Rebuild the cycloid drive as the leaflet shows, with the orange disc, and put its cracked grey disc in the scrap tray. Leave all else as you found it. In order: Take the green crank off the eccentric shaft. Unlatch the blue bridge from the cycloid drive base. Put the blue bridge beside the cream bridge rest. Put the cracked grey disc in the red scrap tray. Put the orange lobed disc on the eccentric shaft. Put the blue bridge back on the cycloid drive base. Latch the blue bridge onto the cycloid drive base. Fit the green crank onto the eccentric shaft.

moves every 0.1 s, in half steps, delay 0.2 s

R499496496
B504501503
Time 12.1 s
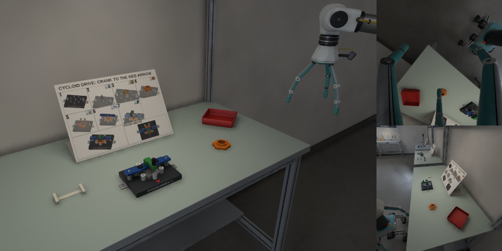C526 R618590486500600500432500427174t500404700i583548700m417548700e693530436

B514502509
R498498499 B528504518
B541507527
B551509533
B557510537
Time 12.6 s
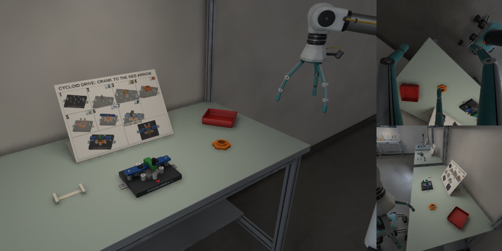C526 R605590492500600500435500424174t500404700i583548700m417548700e685530442

B560510539
B558510538
B553509534
R503496495 B544508529
B532505522
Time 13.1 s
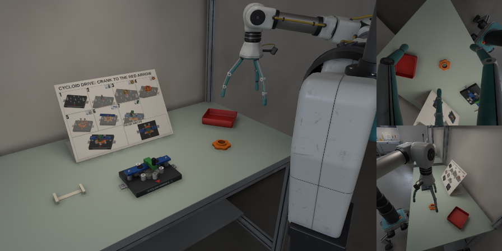C526 R555590508500600500446500416174t500404700i583548700m417548700e643530469

B518503512
hold
hold
hold
hold
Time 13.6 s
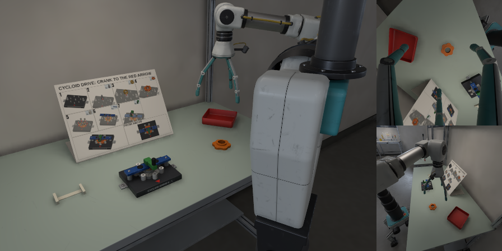C526 R535590511500600500450500413174t500404700i583548700m417548700e621530479

hold
hold
hold
R490500486500496500500t500505500i496498500m504498500
R476502473500488500500t500510500i491495500m509495500
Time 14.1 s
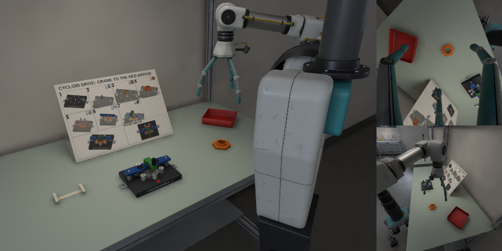C526 R536590511500600500450500413174t500404700i583548700m417548700e621530479

R452508451500478500500t500512500i490494500m510494500
R432512431500468500500t500511500i491495500m509495500
R415516415500460500500t500511500i491495500m509495500
R409518408500456500500t500511500i491495500m509495500
R406518405500454500500t500511500i491495500m509495500
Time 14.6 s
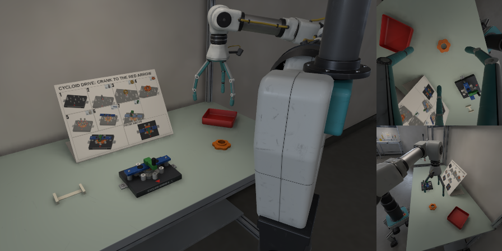C526 R527592503500600500463500407149t500420700i570541700m430541700e616533482

R406518405500454500500t500511500i491494500m509494500
R404518404500454500500t500511500i490494500m510494500
R404518406500454500500t500511500i490494500m510494500
R406518403498454501500t500511500i490495500m510495500e394546520
R406518405498456501500t500511500i490495500m510495500e390544513
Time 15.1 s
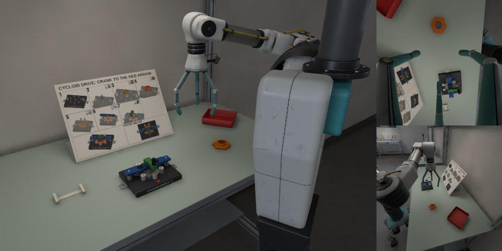C526 R507597484501600500496500400112t500438700i555531700m445531700e597543490

R406518405500456500500t500511500i490494500m510494500e386538508
R406520405501456502500t500512500i490494500m510494500e389522503
R407522407501454502500t500512500i490494500m510494500e390504499
R411524408501454502500t500512500i490494500m510494500e397498495
R417528415501454502500t500505500i489494500m511494500e399506488
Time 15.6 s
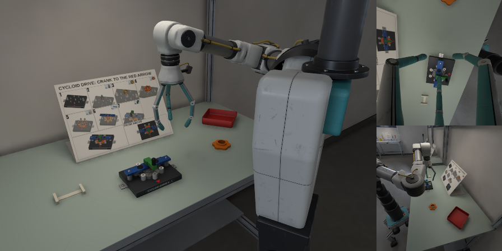C526 R486601464501600500529500404075t500457700i539522700m461523700e571553493

R423532421499458502500t500506500i495497500m505497500e413506486
R437540436499468502500t500501500i499499500m501499500e434504487
R453542450501480502500t500510498i491495498m509495498e451502488
R473540468t500502500i498499500m502499500
R487532483t500507499i492495498m508495498
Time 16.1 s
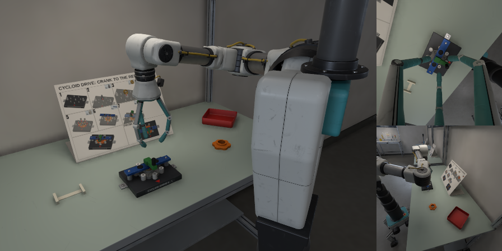C526 R469609448501600500556500417053t500468700i529517700m471517700e549553491

Rt500496501i503502501m497502501
R501508498t500497500
R501500498
hold
hold
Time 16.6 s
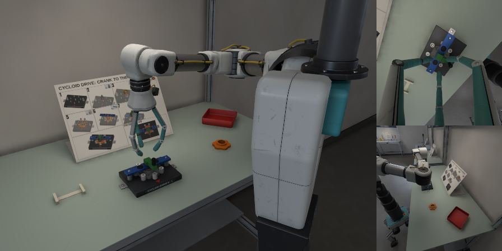C526 R467614445500600500558500419047t500470699i526515700m474515700e545555490

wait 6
R501496496
hold
R500496494
R501496496
hold
hold
R505514497
R509532495498500499500
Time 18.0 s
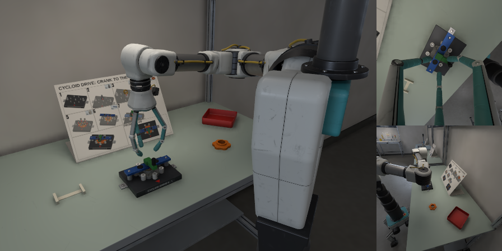C526 R467614445500600500558500419048t500469699i526515700m474515700e545555490

R511552495
R511560495t500502500i497498500m503498500
R507552496t500504500i495497500m505497500
R505536497t500504500
R501518498t500504500i495497500m505497500
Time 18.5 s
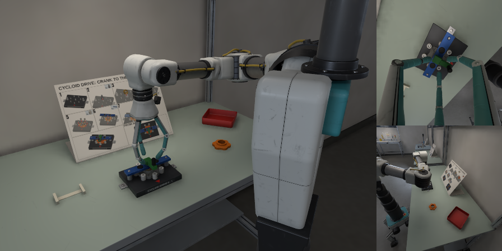C526 R468623444501600499558499419045t500470699i525514700m475514700e547558489

Rt500504500i495497500m505497500
Rt500499500i495497500m505497500
Rt500499500i495497500m505497500
Ri495497500m505497500
Ri495497500m505497500
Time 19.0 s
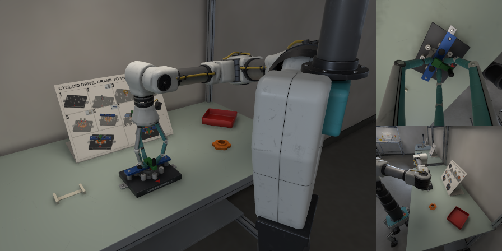C526 R469626444501600499558499419030t500473699i517510700m483510700e548561489

Ri495497500m505497500
Ri499500499m501499499
Rt500510498i487493495m512494495
Rt500520494i475486489m523487489
R501492498t500523493i471484487m528485487
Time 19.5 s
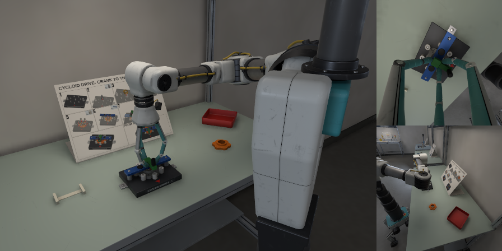C526 R469626444501600499558499419025t500473699i514508700m487507700e548561489

R499484498t500520494i473485488m526486488
R499470498i474485487
R500458500m526486488
R499454498
R499460498
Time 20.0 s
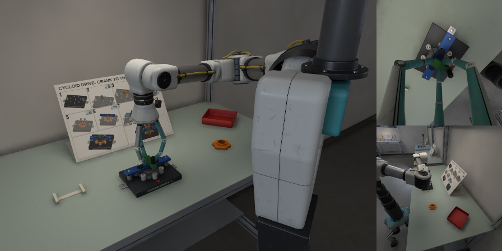C526 R468624445500600499558499419020t500476698i512507699m489506699e548560489

R499472498
R501484498
hold
hold
hold
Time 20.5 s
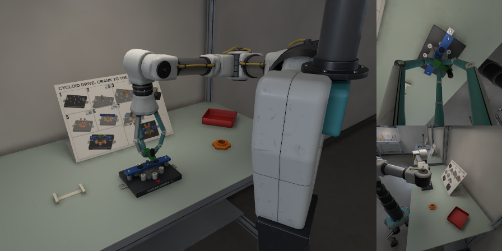C526 R468617445500600499558499419020t500476699i512507699m489506699e547557490

R512500507
R529504517m527487488
R557510536
R582516552502498499500
R599520567
R607524573502496499500
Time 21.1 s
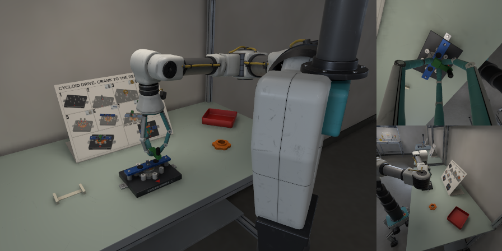C526 R474619449501600499558499419020t500476698i512507699m489506699e552556491

R609530572
R603540568500496500500
R580558551
R553572533
R527572516
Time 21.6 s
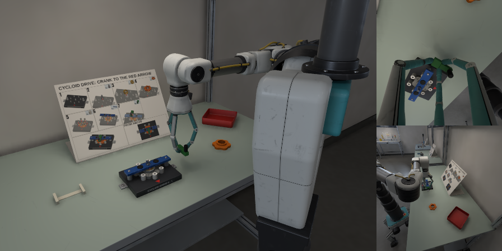C526 R496626465500600500560500420020t500476698i512507699m489506699e581553493

R512560505502500499500
R504542499
R501526496t500514496i480489491m521491491
Rt500505499i493496498m507497498
R499502498501500502500t500499500i501500500m499500500
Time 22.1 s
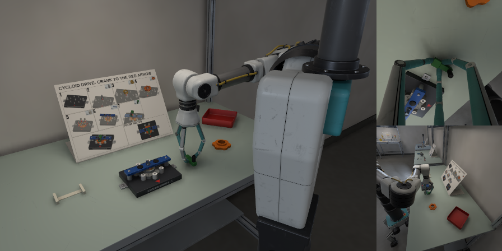C526 R501639468501600500560500420020t500476698i512507699m489506699e589554491

R499496498t500499500i501500500m499500500
Rt500498500i501501500m498501500
Rt500498500i501501500
Rt500494500i505504500m494504500
Rt500489500i514508499m486508500
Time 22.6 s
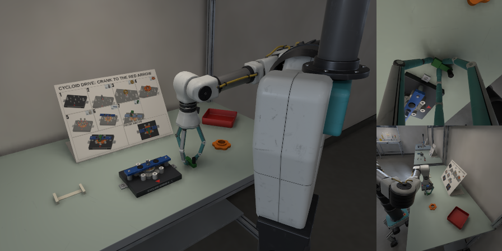C526 R501640468500600500561500420026t500474699i514508700m486508699e589555491

Rt500492501i513507500m487508500
Rt500497501
R501494498t500502500
R501482498t500503500
R499464498t500503500
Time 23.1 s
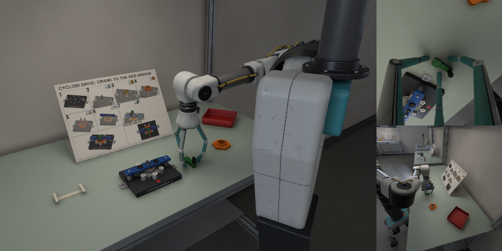C526 R501640468500600500561500420054t500464700i528516700m472516699e589555491

R497434495e503472503
R491412488
R463414471500502500500
R435436449
R410466433499504498500
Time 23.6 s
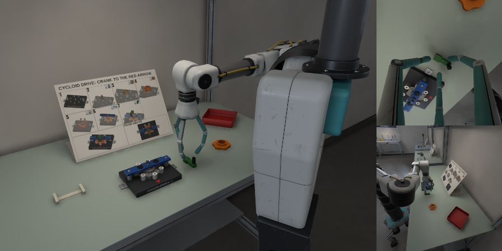C526 R500629467500600501560501420052t500467700i528516700m472516699e589551492

R405490430499504498500
R420514443500504500500
R445532457
R472538474500502500500
R489532489t500503500i497498500m502498500
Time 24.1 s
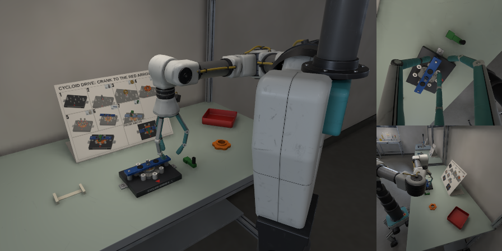C526 R483625455500600500558500419052t500467700i528516700m472516699e567556493

R497518495t500505500i495497500m504497500
R499510498t500505500
Rt500505500i495497500m504498500
R501500498t500505500i495497500m504498500
Rt500499500i495497500m504498500
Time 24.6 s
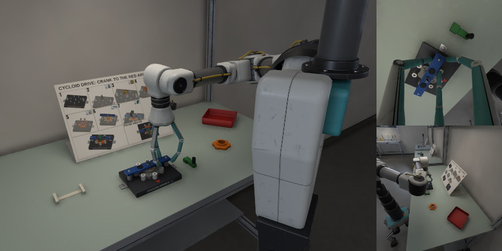C526 R480630453500600500558500418042t500472700i524513700m476514699e563560492

Rt500499500i499500500m504498500
Rm504498500
Rm504498500
Rm504497500
Rm504497500
Rm505497500
Rm505496500
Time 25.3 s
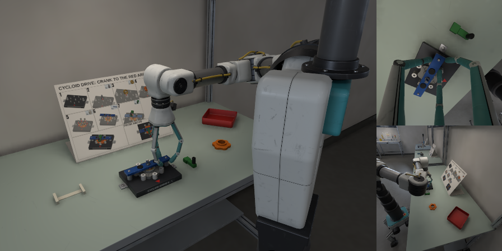C526 R480630453500600500558500418035t500472700i520512700m483511700e563560492

Rm505496500
Rm506495499
Rm507495499
Rm507494499
Rm507494499
Rm507493498
Rm508493498
hold
Rm508492498
Rt500503499i498498499m505494497
Rt500514496i484491495m518486491
Rt500525492i471483488m531478482
Rt500532488i466480483m538473476
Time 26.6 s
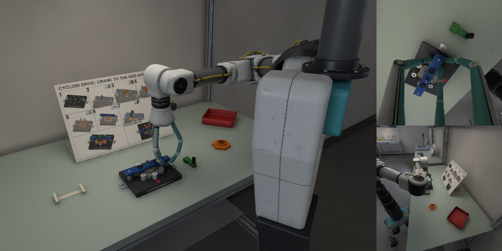C526 R480630453500600500558500418030t500471700i520512700m491509702e563560491

R502490499t500533488i477481487m530473480
R502482499t500533488i479480488m528472480
R501482498t500531489i480479488m528471480
Ri480478488m527470480
R501494498
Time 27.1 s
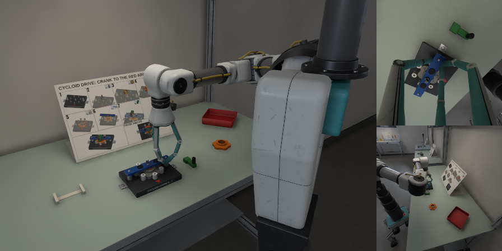C526 R480630453500600500558500418017t500474698i508509696m500509698e563560492

Ri481478488m526469481
hold
Ri482478489m525469481
R500500500t500517495i490489495m514486492
R500504500t500501500i500501500m500501500
R500506500t500499500i501501500m499501500
Rt500499500i501500500m499500500
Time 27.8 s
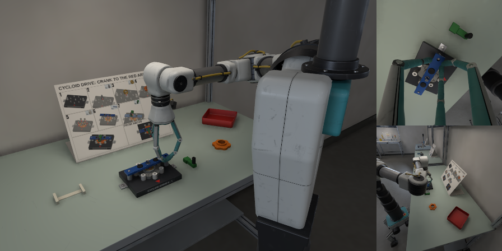C526 R480629453500600500558500418018t500473698i508508696m499508699e563559492

R501502498t500498500i502499500m499499500
Rt500498500i503500500m498500500
R494498493t500491500i514505501m486503499
R484498488t500486500i523509502m472508499
R467498476t500488501m469510500
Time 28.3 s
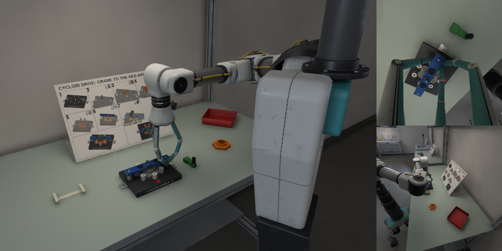C526 R480630453500600500558500418025t500469699i511511697m496511699e563560492

R449498464t500495501i510504502m483506501e442506491
R442496460t500501501i502501501m496502501
R447496465t500503500
R461496477t500504500
R475498492t500504500
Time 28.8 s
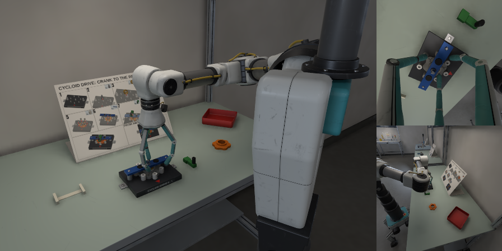C526 R472630448501600500558500418066t500458700i533519699m467519699e554561490

R486498502t500505500i496497500m504497500
R495500503t500505500
Rt500506500i500499500m504497500
Rt500506500i501499500m504496500
Rt500506500m504496500
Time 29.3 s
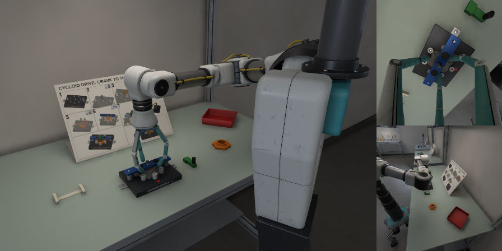C526 R467630447501600500558500418059t500465700i531519700m469519700e548562489

Rt500506500i500499500m504496500
Rt500506500m505496500
Rt500506500m501498499
Rt500506500m500498499
Rt500506500
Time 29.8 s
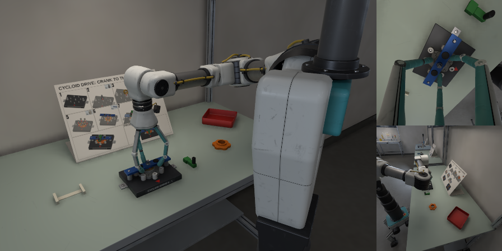C526 R467630447500600500558500418052t500475700i532520700m471519700e548562489

Rt500506500
Rt500506500m500498500
Rt500503499i496497499m503496499
Rt500508496i489492497m512491497
Rt500513495i482487496m519486495
Rt500515494i482487495m520486494
Rt500517494i486487496m515486495
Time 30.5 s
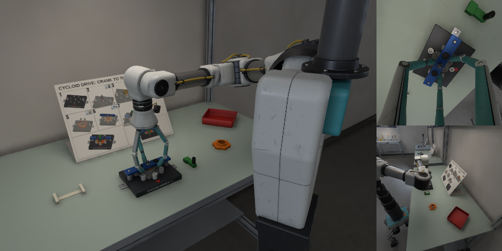C526 R467630447500600500558500418046t500483699i530520699m471520699e548562489

Ri490487496m510486496
Rt500516496i491486497m509485497
R501496498i491485497m509484497
R503496495
Rt500516495i492484497m508483497
R501496496
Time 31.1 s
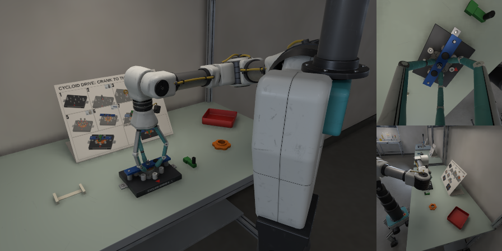C526 R467630447500600500558500418037t500483699i524518698m478518699e548562489

R501486496t500517494i493485497m507484496
R499476498
R499462498
R499452498i494486497m506485497
R501450496
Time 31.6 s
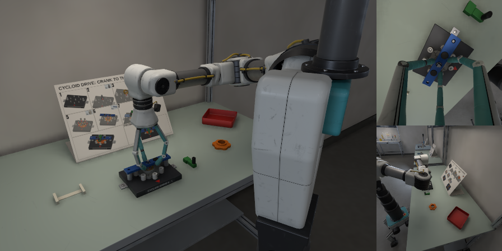C526 R467628447500600500558500418037t500481700i524516699m478516699e548562489

R501456496t500519494i495486497m505485497
R501470496i486491496m513490496
hold
hold
Ri492489496m512486495
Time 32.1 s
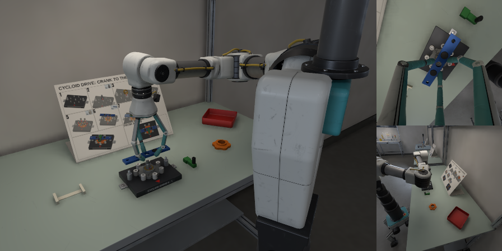C526 R467620447500600500558500418036t500481700i522517698m478517698e547558489

Ri493487497m510486496
hold
R492498494i491490497m511488496
R480498489
R454500477
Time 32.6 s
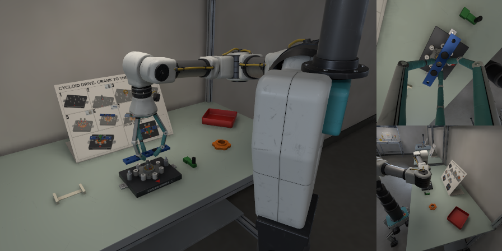C526 R467620447500600500558500418034t500481699i521517698m480517698e547558489

R424500464
R399502455
R383502449
R378502446
R377502444
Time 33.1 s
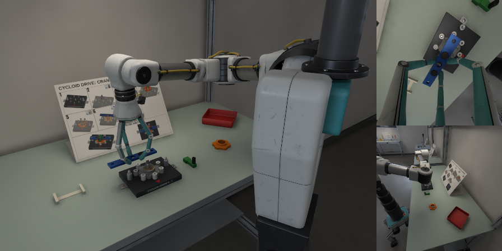C526 R453620441501600500558499418034t500482699i520517698m481517698e535559485

R379502443501498502500
R377502444
R380508445
R382520447
R401540454
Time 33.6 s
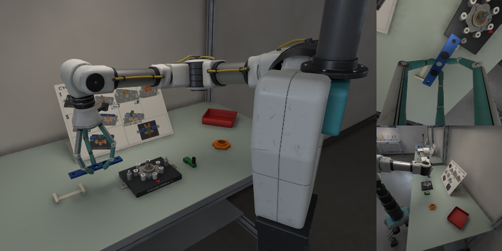C526 R427621430501600500558499419034t500482699i520517698m481517698e510560471

R427562468e450514437
R459570480
R483562492
R495546497
R501534498
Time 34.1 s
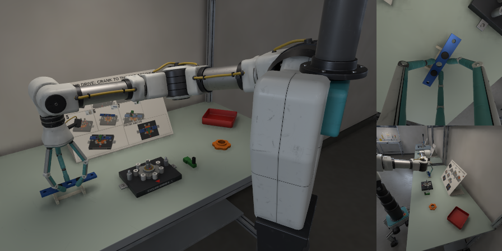C526 R409633422501600500558499419034t500482699i520517698m481517698e495561455

R501520498t500509497i495494498m505494498
R501506498t500499500i500500501m500500501
Ri501500500m499500500
Rt500499500i502500500m498500500
Rt500498500i502500500m498500500
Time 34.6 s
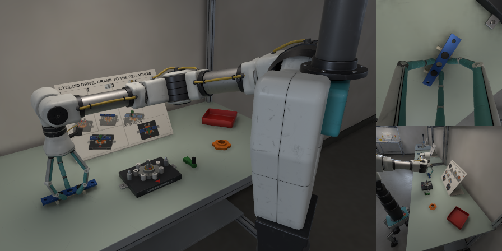C526 R409638422500600500559500419037t500480699i521518698m480518699e495565453

Rt500498500i503501500m498501500
Rt500487500i510503501m490503501
Rt500482500i515505501m485504501
Rt500483500i515505501m485504501
Ri511503501m492502500
R501488498i506501500m498500500
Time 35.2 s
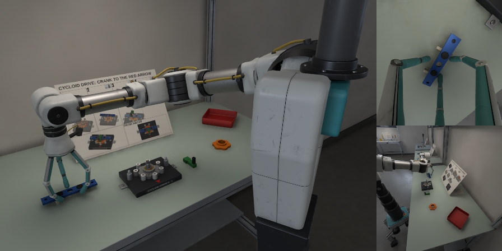C526 R409638422500600500558500419064t500463700i532522699m467522699e496565453

R501474498t500501500i501499500m500499500
R506448500t500507500i494496500m505496500
R520424505500502500500t500512500i490494500m510493500
R546420517500510500500t500505500i490494500m510494500
R580436528500522500500t500505500i491494500m504497500
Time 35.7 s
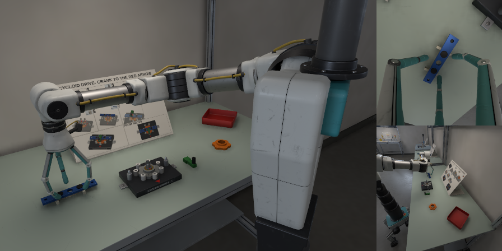C526 R409633422500600500558500419068t500463700i537522700m465521700e496563454

R606460540502532499500i496497500m503498500
R620476546500534500500t500502500i499499500e594504587
R623486548499534498500t500506498i493497498m509495498
R625488547499534498500t500501500i498499500m501500500
R623488548499534498500t500499500m499501500
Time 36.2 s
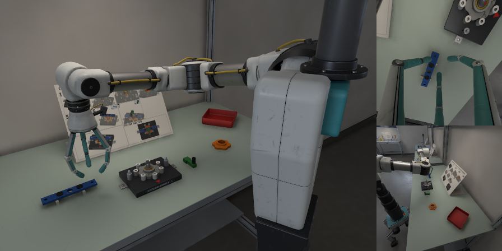C526 R428623430499600501543501410048t500470700i528516700m473515700e508561469

R622488546499534498500
R622488546499536498500
R622490546499536498500
R606510540499530498500
R578536529499520498500
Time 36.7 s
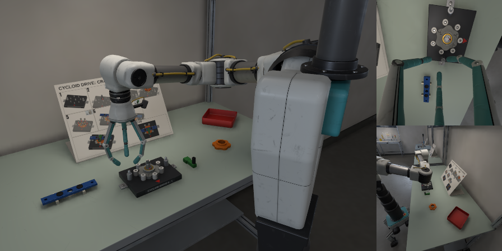C526 R454620441499600500518501402046t500470699i525514700m474515699e532562483

R545558515501512498500
R520562505i499500500
R506550500t500504500i495498500m504498500
R501534498
R501520498t500504500i496497500m504498500
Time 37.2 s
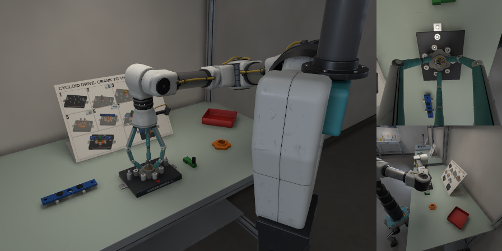C526 R467630446500600501506501400046t500470699i525514700m474515699e548565488

R501508498500500500500t500504500i500499500m504498500
Rt500503499i496497498m504497499
Rt500507498i490494497m509494497
Rt500511497i485491496m514492496
hold
R499498498i487492496
R499484498
R499464498
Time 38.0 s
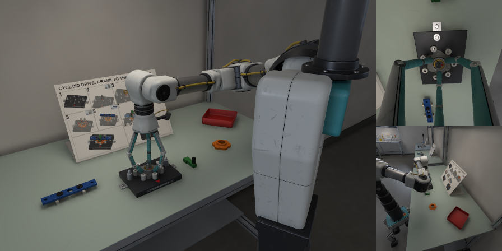C526 R468633446500600501505501400036t500475699i520512699m478513699e549567488

R501438498
R501424498
R501430496
R501446496
R501468496
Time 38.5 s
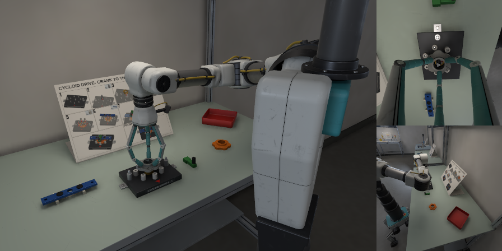C526 R468625446500600501505501400036t500475699i520512699m479513699e548563488

hold
hold
hold
R502498499
R509498512e521490507
R521498532
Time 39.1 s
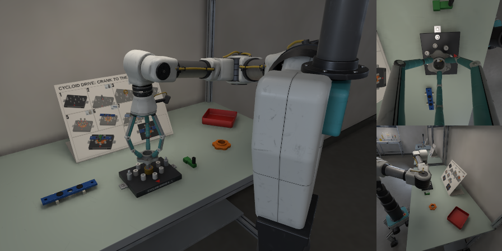C526 R468618446500600501505501400036t500475699i520512699m479513699e547560489

R539498562m513491496
R557500590
R571500609
R575500617
R577498618
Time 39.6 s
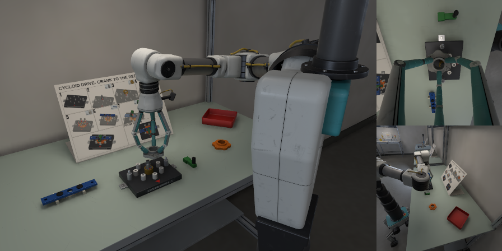C526 R473619455500600501506501400036t500475699i520512699m478512699e556558491

R575500618
R576498620
R576498620
R578500620
R578500620
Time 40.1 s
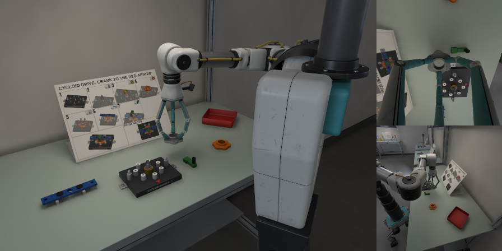C526 R489619481500600500506500400036t500475699i520512699m478512699e580552493

R578500620
R576498620
R576498620
R576498620
R578500620501500498500
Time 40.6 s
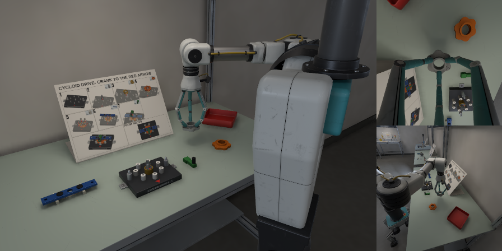C526 R506620508500600500506500400036t500475699i520512699m478512699e596546490

R578498620
R576498620
R576498620
R577502618
R574504615e481502507
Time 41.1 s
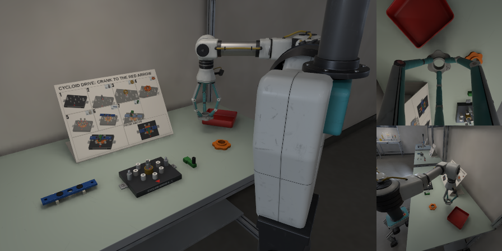C526 R522620535501600500506500400036t500475699i520512699m478512699e602543489

R566512600
R553520581i487493496m514493495
R536526550
R519524526502500499500
R508514508
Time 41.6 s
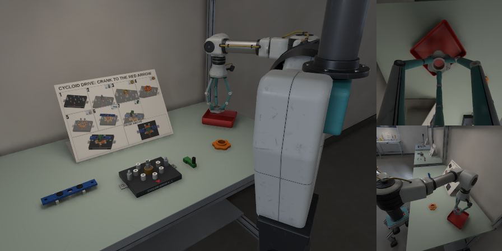C526 R537623559500600500506499400036t500475699i520512699m478513699e599544490

R502506499
hold
hold
hold
R501512496
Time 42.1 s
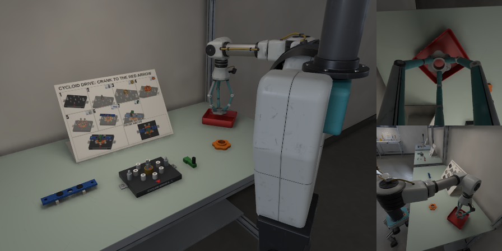C526 R539627562501600500506500400036t500475699i520512699m479513699e597545490

R501530496
R501544496m513492496
R499546496501500502500
R501538496
R501528496t500507498i490495497m510494497
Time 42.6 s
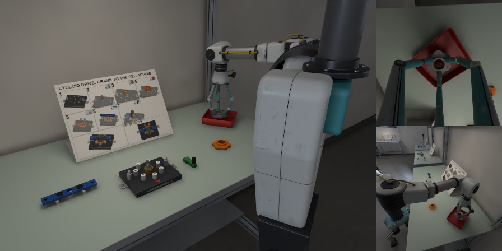C526 R539632562501600500506500400036t500475699i520512699m479513699e597546490

Rt500503499i497498499m503498499
R501502498t500499500i501500500m499500500
Rt500499500i501501500m499501500
Rt500498500i501501500m499501500
Rt500498500i502501500m498501500
Rt500495500i506503500m496502500
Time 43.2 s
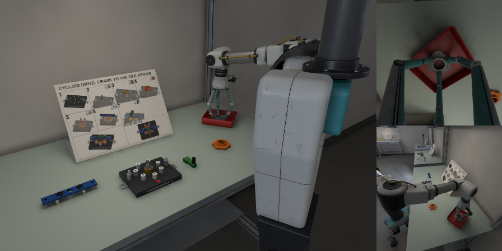C526 R539637562500600500506500400040t500473699i522513699m477514699e596548490

Ri507503500
Ri507503500
R501488496m499500500
R501472496i502501501
R500448484500498500500i499500501
R498426463500496500500i498499500
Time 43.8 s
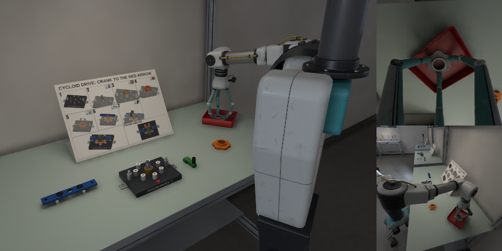C526 R539637562500600500506500400052t500468699i530517699m473516699e597548490

R496428433500494500500m499500501
R493448398500490500500
R492474372498488501500i499500500
R493488359498486501500t500500501
R493492357498486501500
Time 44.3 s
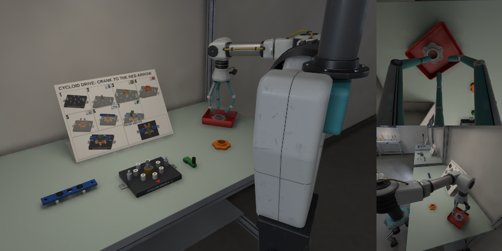C526 R538625553500600501509501400052t500468699i529516699m472516700e605542488

R492494355498486501500
R493496357498486501500
R493498359498486499500
R492502370498488501500e530486482
R495510388496488501500
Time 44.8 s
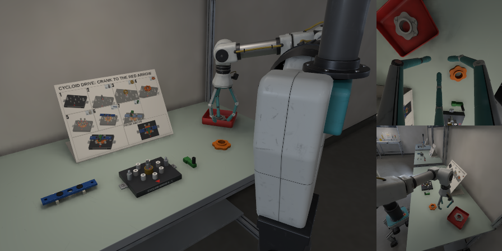C526 R537624523500600501519501402052t500468700i528517699m472516700e618534481

R496518416496492501500
R498522447
R499520471
hold
hold
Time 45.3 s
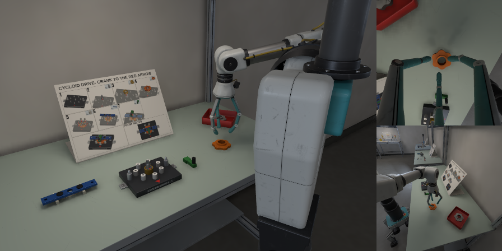C526 R535626502500600500526500404052t500468700i528517699m472516700e622532479

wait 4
R499496498
hold
hold
hold
R498512494502498499500
R498526492
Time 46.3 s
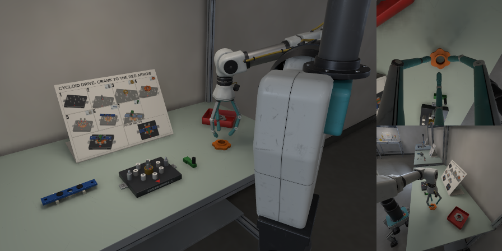C526 R535628501500600499526499404052t500468700i528517699m472516700e622532479

R499542490502496499500
R500546492t500504500i498498500m503498500
R502542493t500506500i496497500m505497500
R501528496t500506500m505497500
R501514498t500506500i496498500m505497500
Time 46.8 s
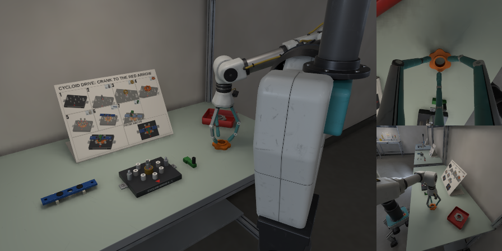C526 R535635500500600500528500404048t500470700i527516699m473515700e620533480

Rt500506500i496498500m505497500
R501500498t500501500i499500500m505497500
Rt500504499i497498499m504498499
Rt500508497i492495497m509495497
Rt500512496i486492496m513493495
R501490498t500513496i485491496m515492495
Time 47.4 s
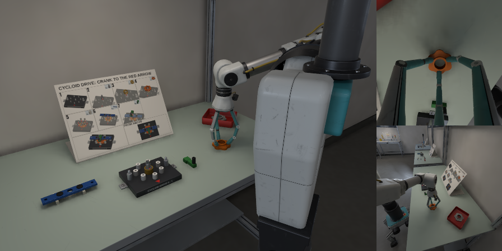C526 R535638500500600500528500404038t500476700i524514699m478512700e620534480

R501470496t500512497m514492496
R499452496t500511497
R499448496
R499458498
hold
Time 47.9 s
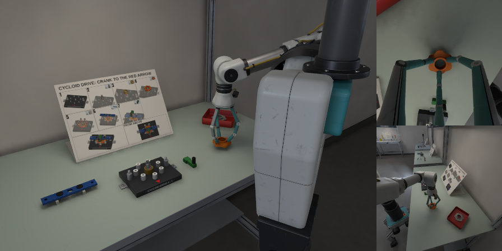C526 R535633499500600500528500404036t500478699i524514699m479512699e620533480

hold
hold
hold
R491486490
R478472479499502498500
R454454461500506500500
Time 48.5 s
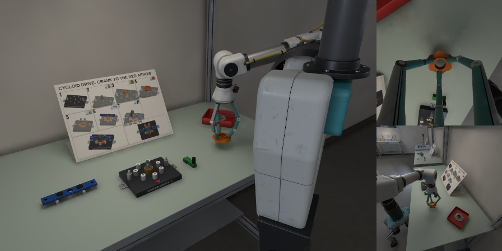C526 R535630500500600500528500404036t500478699i524514699m479512699e621532479

R433446443500508500500
R412452428500508500500
R400464419500510500500
R394478413499510498500i485490495m515493495
R391484411500510500500
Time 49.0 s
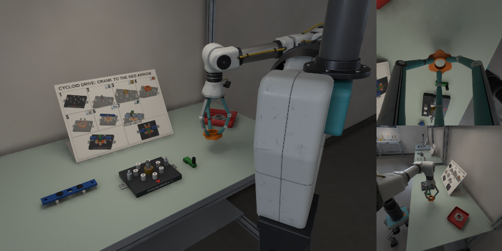C526 R523621490500600500524500403036t500478699i524514699m479512699e615536483

R391486409500510500500e381552534
R391488409500510500500e375548527
R391488409500510500500e371542520
R391488411500508500500i485492495m513492496
R391488411500508500500
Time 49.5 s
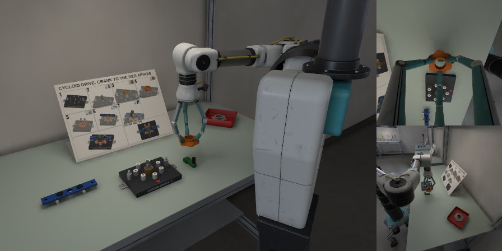C526 R499618471501600500516500401036t500477699i524513699m480513699e590549492

R391490411501510502500
R393496411499510502500
R400506415499510502500
R427530437
R454552461
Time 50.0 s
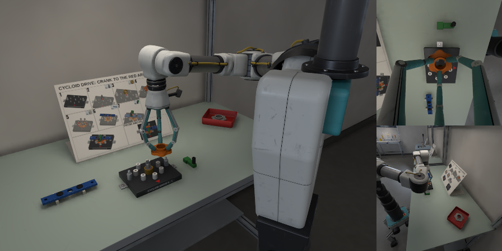C526 R475617453501600500510500400036t500478699i524514699m480513699e559557492

R483554482
R496542493
R499522498
hold
R501500498
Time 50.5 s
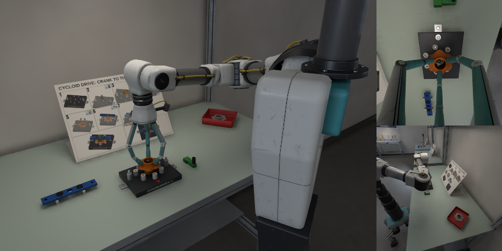C526 R467626446500600500508500400036t500478699i524514699m480513699e548564488

hold
hold
hold
R501498498502502499500
R499502498502506499500
R499506498501510498500
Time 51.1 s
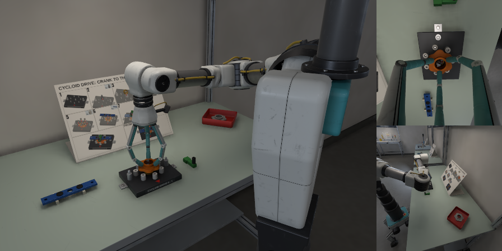C526 R467627446500600500508500400036t500478699i524514699m480513699e548565488

R499508498
R501510498
R501512498500502500500t501510498i484491496m513491496
R501512496
R501512498
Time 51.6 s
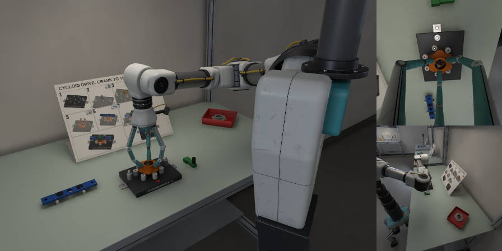C526 R467628447501600500503500400036t500478699i524514699m480513699e548565488

R501512498
R501512498
R501512498t501511497i485491495m514494496
R499512496
R499510496
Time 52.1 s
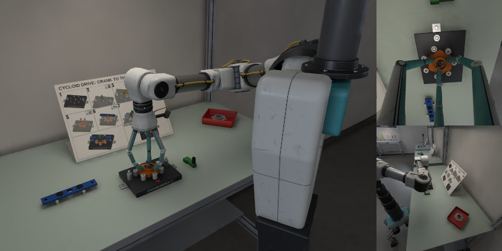C526 R468632447501600500502500400036t500477699i523514699m479511699e548567487

R501498498
hold
hold
hold
hold
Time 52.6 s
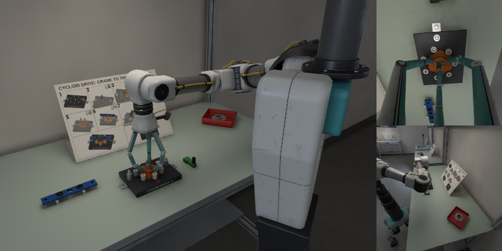C526 R468633447501600500502500400036t500477699i523514699m479512699e548567487

hold
R499498496t501510498i486490496m512494497
R499500496t500505499i493495498m506497499
R499502496t500499500i500501500m499500500
Ri501501500m499501500
Rt500499500i501501500m498501500
Rt500498500i501501500m498501500
R501500498t500496500i502502500m497502500
R501486498i503502500m496502500
R499468498t500496500
R497434497t500497500i501500500
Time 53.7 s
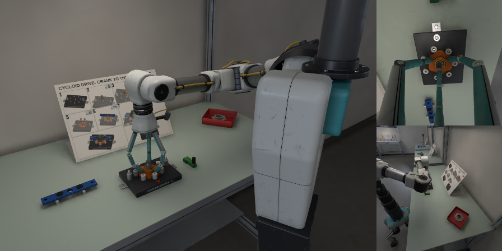C526 R468633447501600500502500400042t500474699i526516699m477513699e548568487

R487412491500498500500t500496500i501500500m497502501
R456422477500488500500i500499500
R421450461500476500500
R393482448500468500500
R384500444502464499500
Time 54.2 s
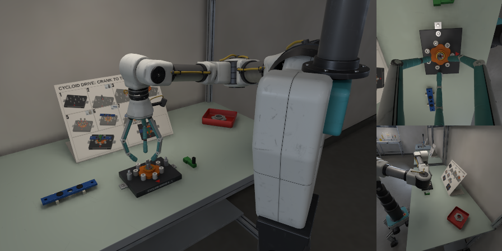C526 R463620445501600500506500400051t500468699i528516699m472516700e544563487

R381506443502464499500
R381508443501464502500
R381510443501464502500
R383512442501464502500
R385512444501464504500
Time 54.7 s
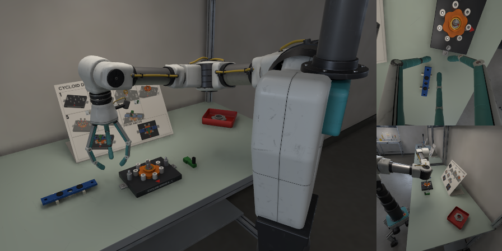C526 R438620434502600500532500405051t500468699i528516699m472516700e519563476

R390516447501466504500
R405520455499470504500
R424526463501476502500
R452526476
R474524486
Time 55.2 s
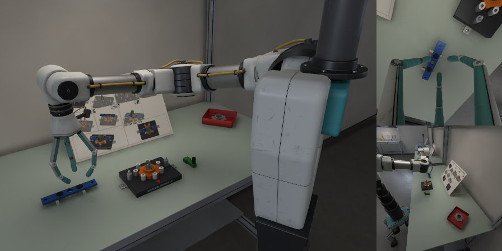C526 R415624423501600500554499416051t500468699i528516699m472516700e499561460

hold
R499506496
hold
hold
hold
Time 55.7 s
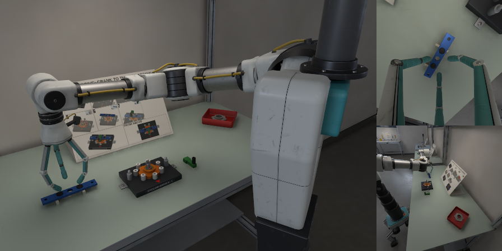C526 R410628421501600500558500418051t500468699i528516699m472516700e495562454

hold
R501500498
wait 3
R499510498500498500500
R499524498
R499540498499498502500
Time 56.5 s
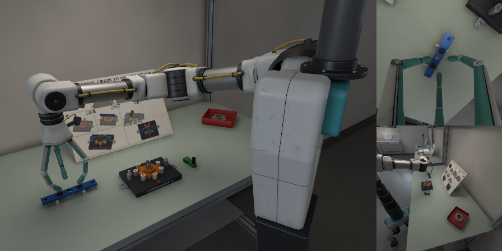C526 R410628421501600500558500418051t500468699i528516699m472516700e495562454

R499544498t500502500i498499500m503498500e504516499
R500538500t500504500i496498500m505497500
R499526498500500500500t500504500
R501514498t500504500i496498500m505497500
Rt500504500i496498500m504497500
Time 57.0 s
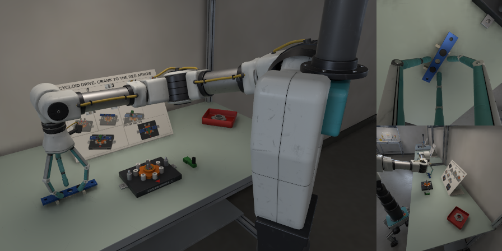C526 R409636421500600500559500419046t500470699i526515699m475515700e496565454

Rt500504500m504497500
Rt500499500i496498500m500500499
Rt500499500
Ri496497500m499500500
Ri496497500
hold
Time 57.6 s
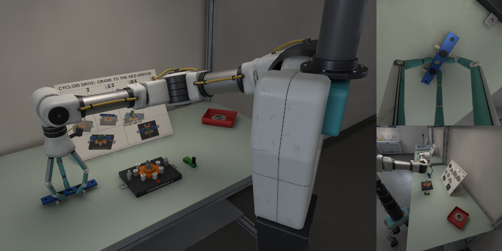C526 R409638421500600500559500419037t500473699i519512700m478513699e496566453

Rt500501500i499499500m501499500
Rt500506499i495496498m507496498
Rt500510497i490493496m512493496
Rt500512497i487491495m513492496
Rm508493497
Rt500513497i491490497
R501494498t500512497i494490497m504493498
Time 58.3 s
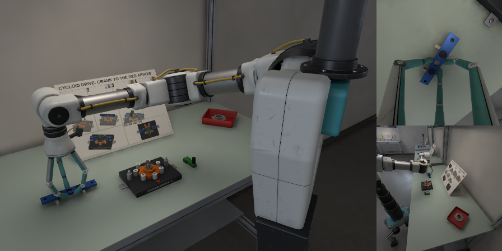C526 R409638421500600500559500419027t500474699i513511698m486510698e496566453

R501480498i495489497m503492498
R501464498
R501456498
R501458498
R501472498i495488497m502492499
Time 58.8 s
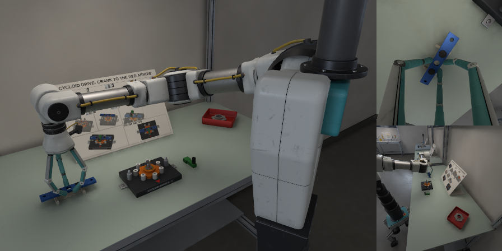C526 R409635421500600500559500419026t500474699i513510698m486510698e496565454

hold
hold
Ri497488497
hold
hold
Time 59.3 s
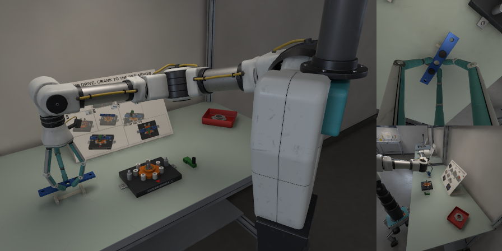C526 R409631421500600500559500419027t500474699i513510698m485509698e495562454

R509484502m501492499
R520470505
R543448515
R566438524
R592446535
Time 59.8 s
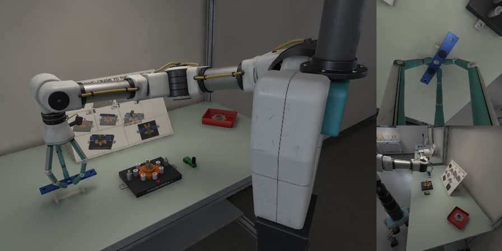C526 R411628422500600500559500419027t500473699i513509698m485509698e496562456

R611464543
R620482546
R625492547499498498500
R625496547e606502571
R625498547e611500565
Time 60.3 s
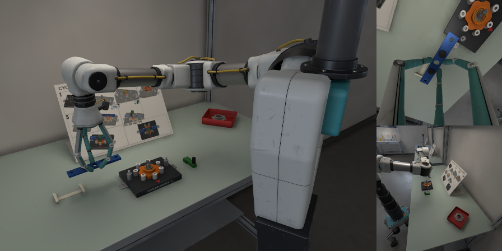C526 R432620430499600500559501419027t500473699i513509698m485509699e511561471

R624500545e616496560
R620500544e615494552
R605504538
R585508531
R557514520
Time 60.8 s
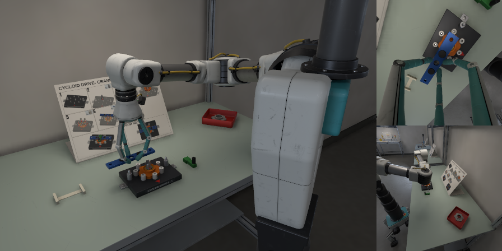C526 R458620441499600500559500420027t500473699i513509698m485509699e535561485

R534516510
R515512502
hold
hold
hold
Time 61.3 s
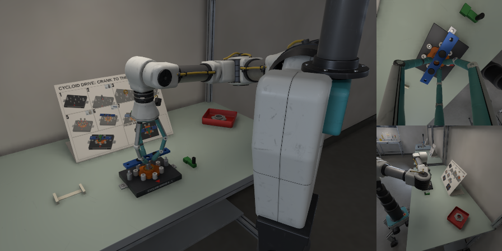C526 R468623445500600500560500420027t500473699i513509698m485509699e548561489

hold
R501500498
R501504498501500502500
R501508498
R501510498t500514496i497490498m500492498
R501510498
R501510498
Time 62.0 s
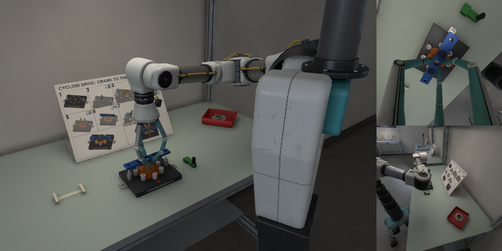C526 R468624445499600500559500420027t500473699i513509698m485509699e548562489

R501510498
R501510498
R501510498
R501510498
R501510498
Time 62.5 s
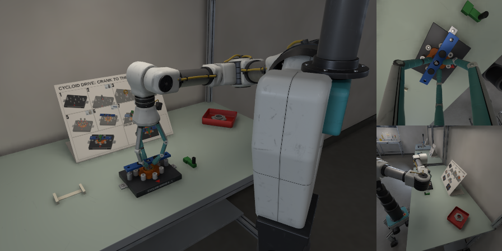C526 R469627445499600500560500420027t500473699i513509698m485509698e549563489

R501510498
R501510498
R501510498
hold
hold
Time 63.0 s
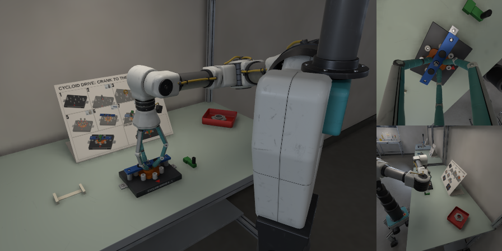C526 R469629445499600500560500420027t500473699i513509698m484509698e549564488

R501498498
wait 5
R499500498t500510497i498493498m501495499
R499502498t500503500i499498500m500498500
Rt500499500i501500500m499500500
Rt500498500i502500500m498500500
Rt500498500i502500500m497501500
R501496498t500498500i503501500m497501500
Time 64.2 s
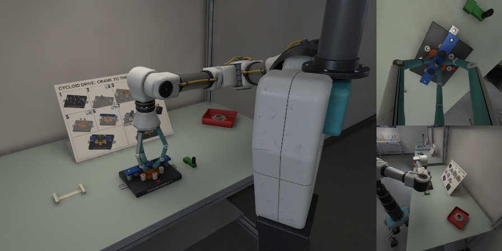C526 R469630445499600500560500420029t500472699i513510698m484510698e550565488

R501482498t500495500i508503500m492504500
R498468501t500496500i513505501m492504501
R489464511500502500500t500499500i510504501
R480470524499504498500t500503500i505502501m497502501
R478488527
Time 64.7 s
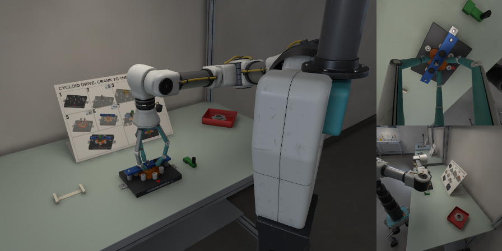C526 R468628445499600500559500420047t500466699i524514699m475514699e549564489

R482504519501504498500
R492518508
R498522501
R501524498
R501530498
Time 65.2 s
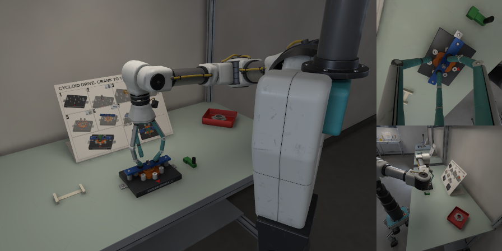C526 R465627450501600500557500418048t500469699i527516699m474516699e547563488

hold
Rm499500502
hold
R502526499i499499503m498500503
hold
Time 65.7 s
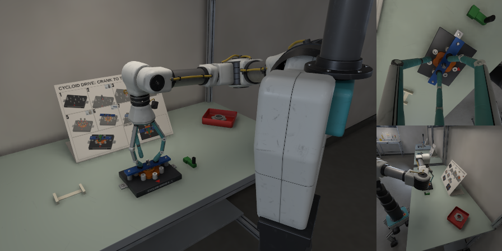C526 R465627450500600500557499418049t500469699i528516698m474516698e547563488

hold
R502514499i498498503m497500503
R504498501t500502500i499499502m499499502
R512474505t500503500i496498501m502498501
R526452514t500503500i496497499m505497499
R557450526t500508499i490494497m512494497
R586468541t500511498i486492496m515492496
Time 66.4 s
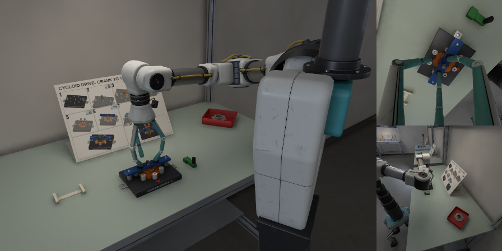C526 R465626450501600499557499418046t500471699i526515700m474515700e548563488

R603492551t500498501i503501501m497502501
R609506558
R606512556
R599516552500500500500
R584520542
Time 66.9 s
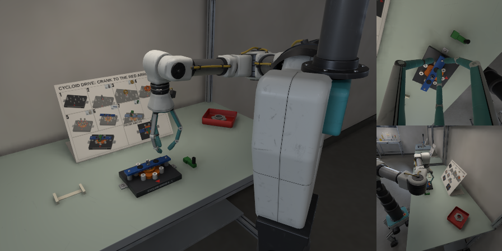C526 R482621460500600500557500418036t500474699i521512699m479512699e567557492

R567526532
R543526522
R523522510
R509512502
hold
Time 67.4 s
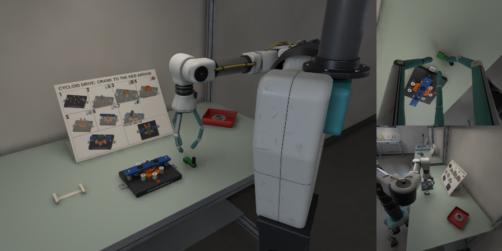C526 R499626469500600500557500418041t500472700i524513699m477514699e587552492

R501500498
hold
hold
R501514498500498500500
R501532498500496500500
R501550498
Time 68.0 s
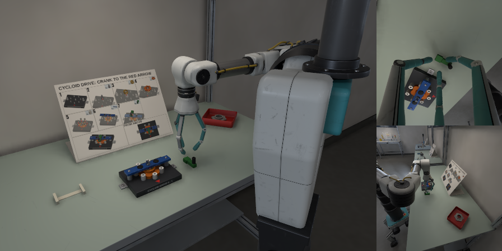C526 R500628470500600500557500418041t500472700i524513699m477514699e589552491

R501556498500496500500t500503500i497499500m502499500
R501548498t500506500i495498500m504497500
R499532498
R499516498t500506500i496497500m504498500
Rt500505500i496497500m504498500
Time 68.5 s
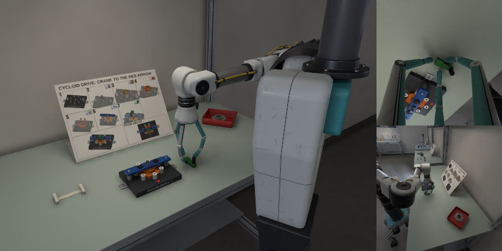C526 R500638470501600499559499419036t500476700i521512699m479513699e588555491

Rt500506500i496497500m504498500
Rt500506500i496498500m504498500
R501498498t500501500i499500500m500499500
Rt500506498i491495497m508495497
Rt500512495i483490493m516491494
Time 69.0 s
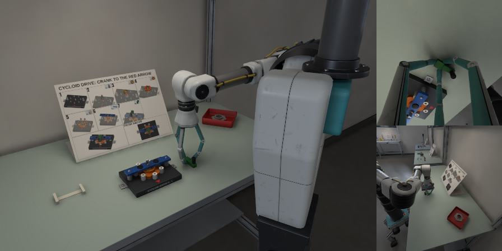C526 R500640470500600500559500420023t500484700i516509700m483510700e588556491

Rt500516494i479488491m522488492
Rm521489492
hold
Ri479489492
hold
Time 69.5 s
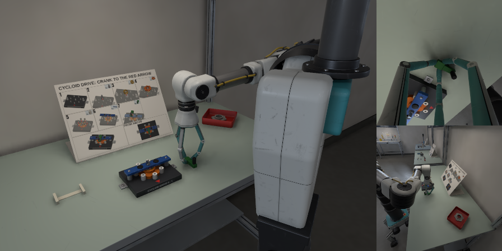C526 R500640470500600500559500420018t500487698i515508699m485508699e588556491

hold
R501478496
R501458496
R501448498
R499452498m521490492
R499468498
hold
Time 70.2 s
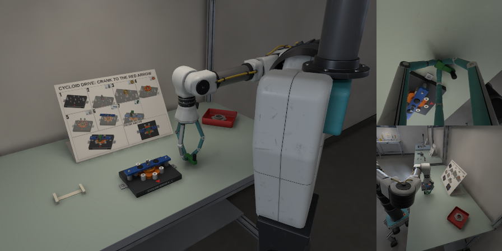C526 R500635470500600500559500420018t500487698i514508699m485508699e589554491

hold
hold
hold
R499480496
R497460495t500513496i478490492m522491492e499482502
R478438481500502500500
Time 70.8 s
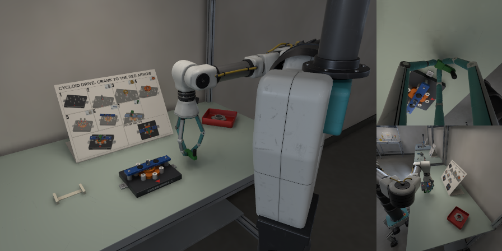C526 R500631470500600500559500420018t500487698i515508699m485509699e589553491

R455428464499504498500
R423444444499504498500
R400466430499504498500
R389486420499504498500
R389494418500504500500t500511496i477490491m521489491
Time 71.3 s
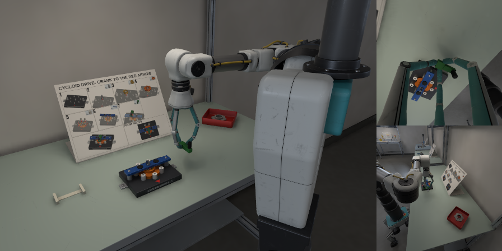C526 R494620465500600499558499419018t500487698i515508699m486510699e580552493

R400500428500504500500
R417506439e406518482
R445514459
R469518475
R488512487
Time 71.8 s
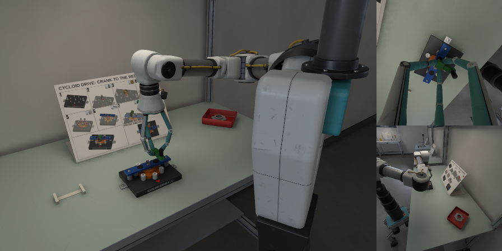C526 R471620450502600499556498417018t500487698i515508699m486509699e552560490

R497506495i476491490m522490491
hold
hold
Ri477491491
hold
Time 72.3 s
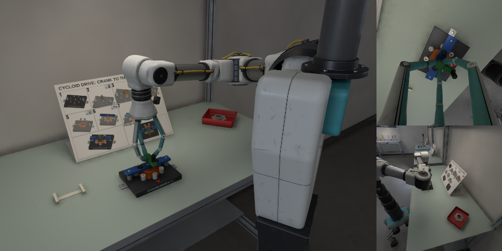C526 R467622447501600499556498417018t500487698i514509699m485509699e547561489

hold
R501500498498502501500
R499502498496502499500
R500506500
R500508500
R499510498
R501512498
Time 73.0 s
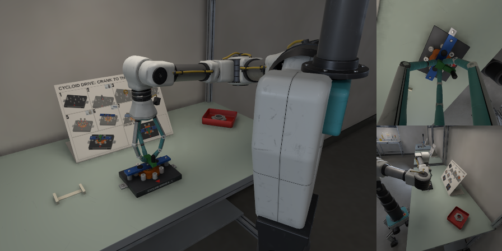C526 R467623447502600497555497417018t500487698i514509699m485509699e548561489

R501512496i476492491m523491491
R501512498
R499508498
hold
R501496496
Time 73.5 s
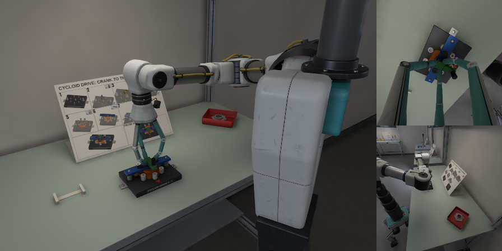C526 R467626447502600497555497417018t500488698i514509699m485510699e548563489

hold
Rt500510497i477492491m522492491
R501498498
hold
Rt500509497m524491491
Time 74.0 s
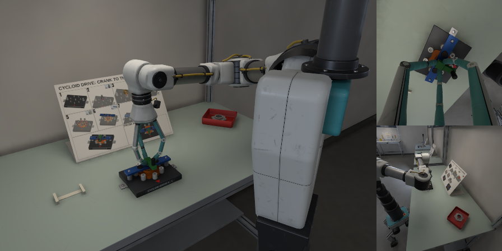C526 R467626447502600497555496417018t500488698i514509699m485510699e548563489

hold
Rt500517493i467486484m533486485
Rt500526489i457480476m543480477
R499502496t500526489i456480476
R499510496m544479476
R499518496i456480476
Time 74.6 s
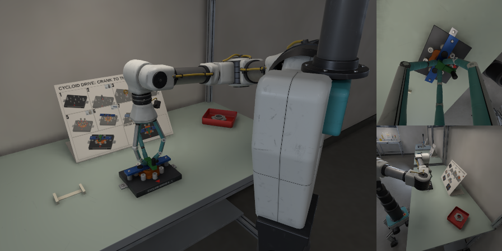C526 R467626447502600497555496417017t500489697i514509699m485510698e548563489

R501524496
R501526498t500524490i457481477
R501526498t500528487i460477478m539476479
hold
hold
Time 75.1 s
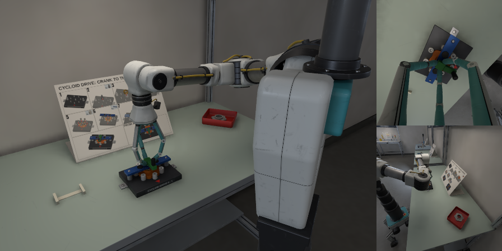C526 R467627447501600497555497417016t500489697i514509698m486509698e548563488

hold
R506510492
R506502492
R506494492
R504488493
hold
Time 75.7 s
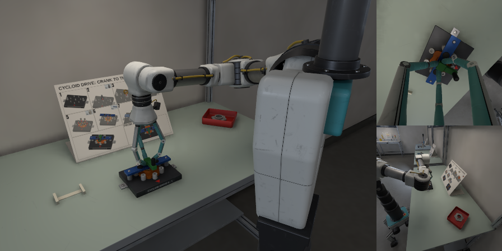C526 R467627448501600497555497417013t500492695i514506698m486507697e548563488

hold
hold
R502496493t500513496i479489492m521489492
R502500493t500501500i499500500m500500501
Rt500499500i501500500m499500500
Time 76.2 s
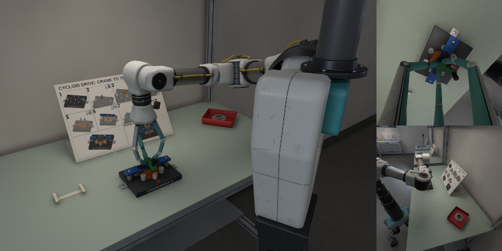C526 R467627448502600497555497417013t500492695i514506698m485506698e548563488

Rt500499499i501501499m499501499
Rt500499499i501501499m499501499
Rt500499500i501501500m498501500
R501500496t500488502i507506501m493506501
R501496496t500489503i504504501m496504501
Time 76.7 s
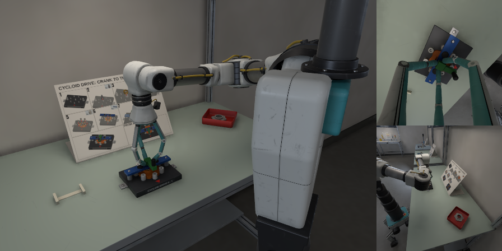C526 R467627447502600497555497417019t500488696i517507698m483507698e548563488

R501482498t500485503i507506501m493506501
R501462498t500487502i509506501m488508501
R503428495t500484501i514509501m486509501
R509400487t500484500i515509500m485509500
R522390465t500483500i515509500m486508500e494450510
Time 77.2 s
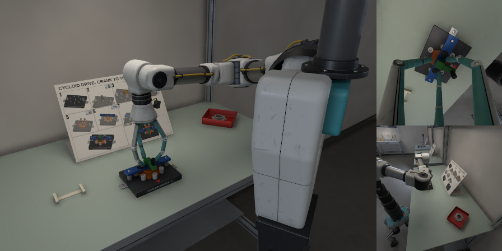C526 R467625447502600497555497417047t500470699i525514699m473515699e548562489

R536398443t500485500i514508500m487507500e495432512
R546418432e499438511
R546438434
R535458447m499501500
R523474463
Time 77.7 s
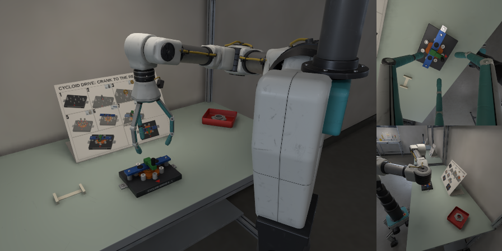C526 R472605440501600497555497417097t500445700i548528700m452527700e546551490

R513486478
hold
hold
hold
hold
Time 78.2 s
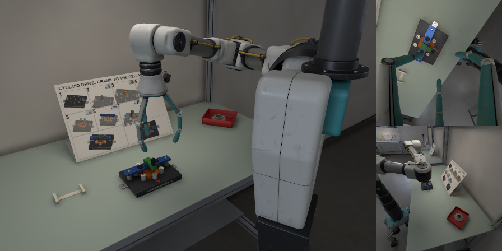C526 R477599432501600497555497417099t500444700i549528700m451528700e545548491

hold
hold
hold
hold
hold
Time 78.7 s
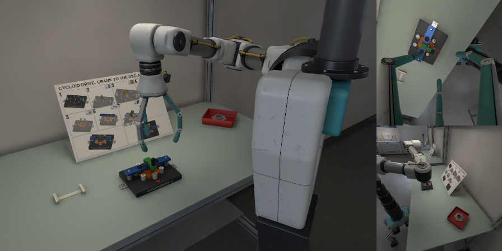C526 R477599432502600497555497417099t500444700i549528700m451528700e545548491

hold
hold
hold
hold
hold
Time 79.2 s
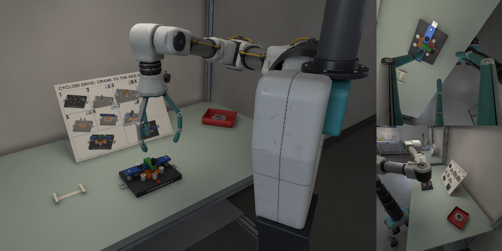C526 R477599432502600497555497417099t500444700i549528700m451528700e545548491

done
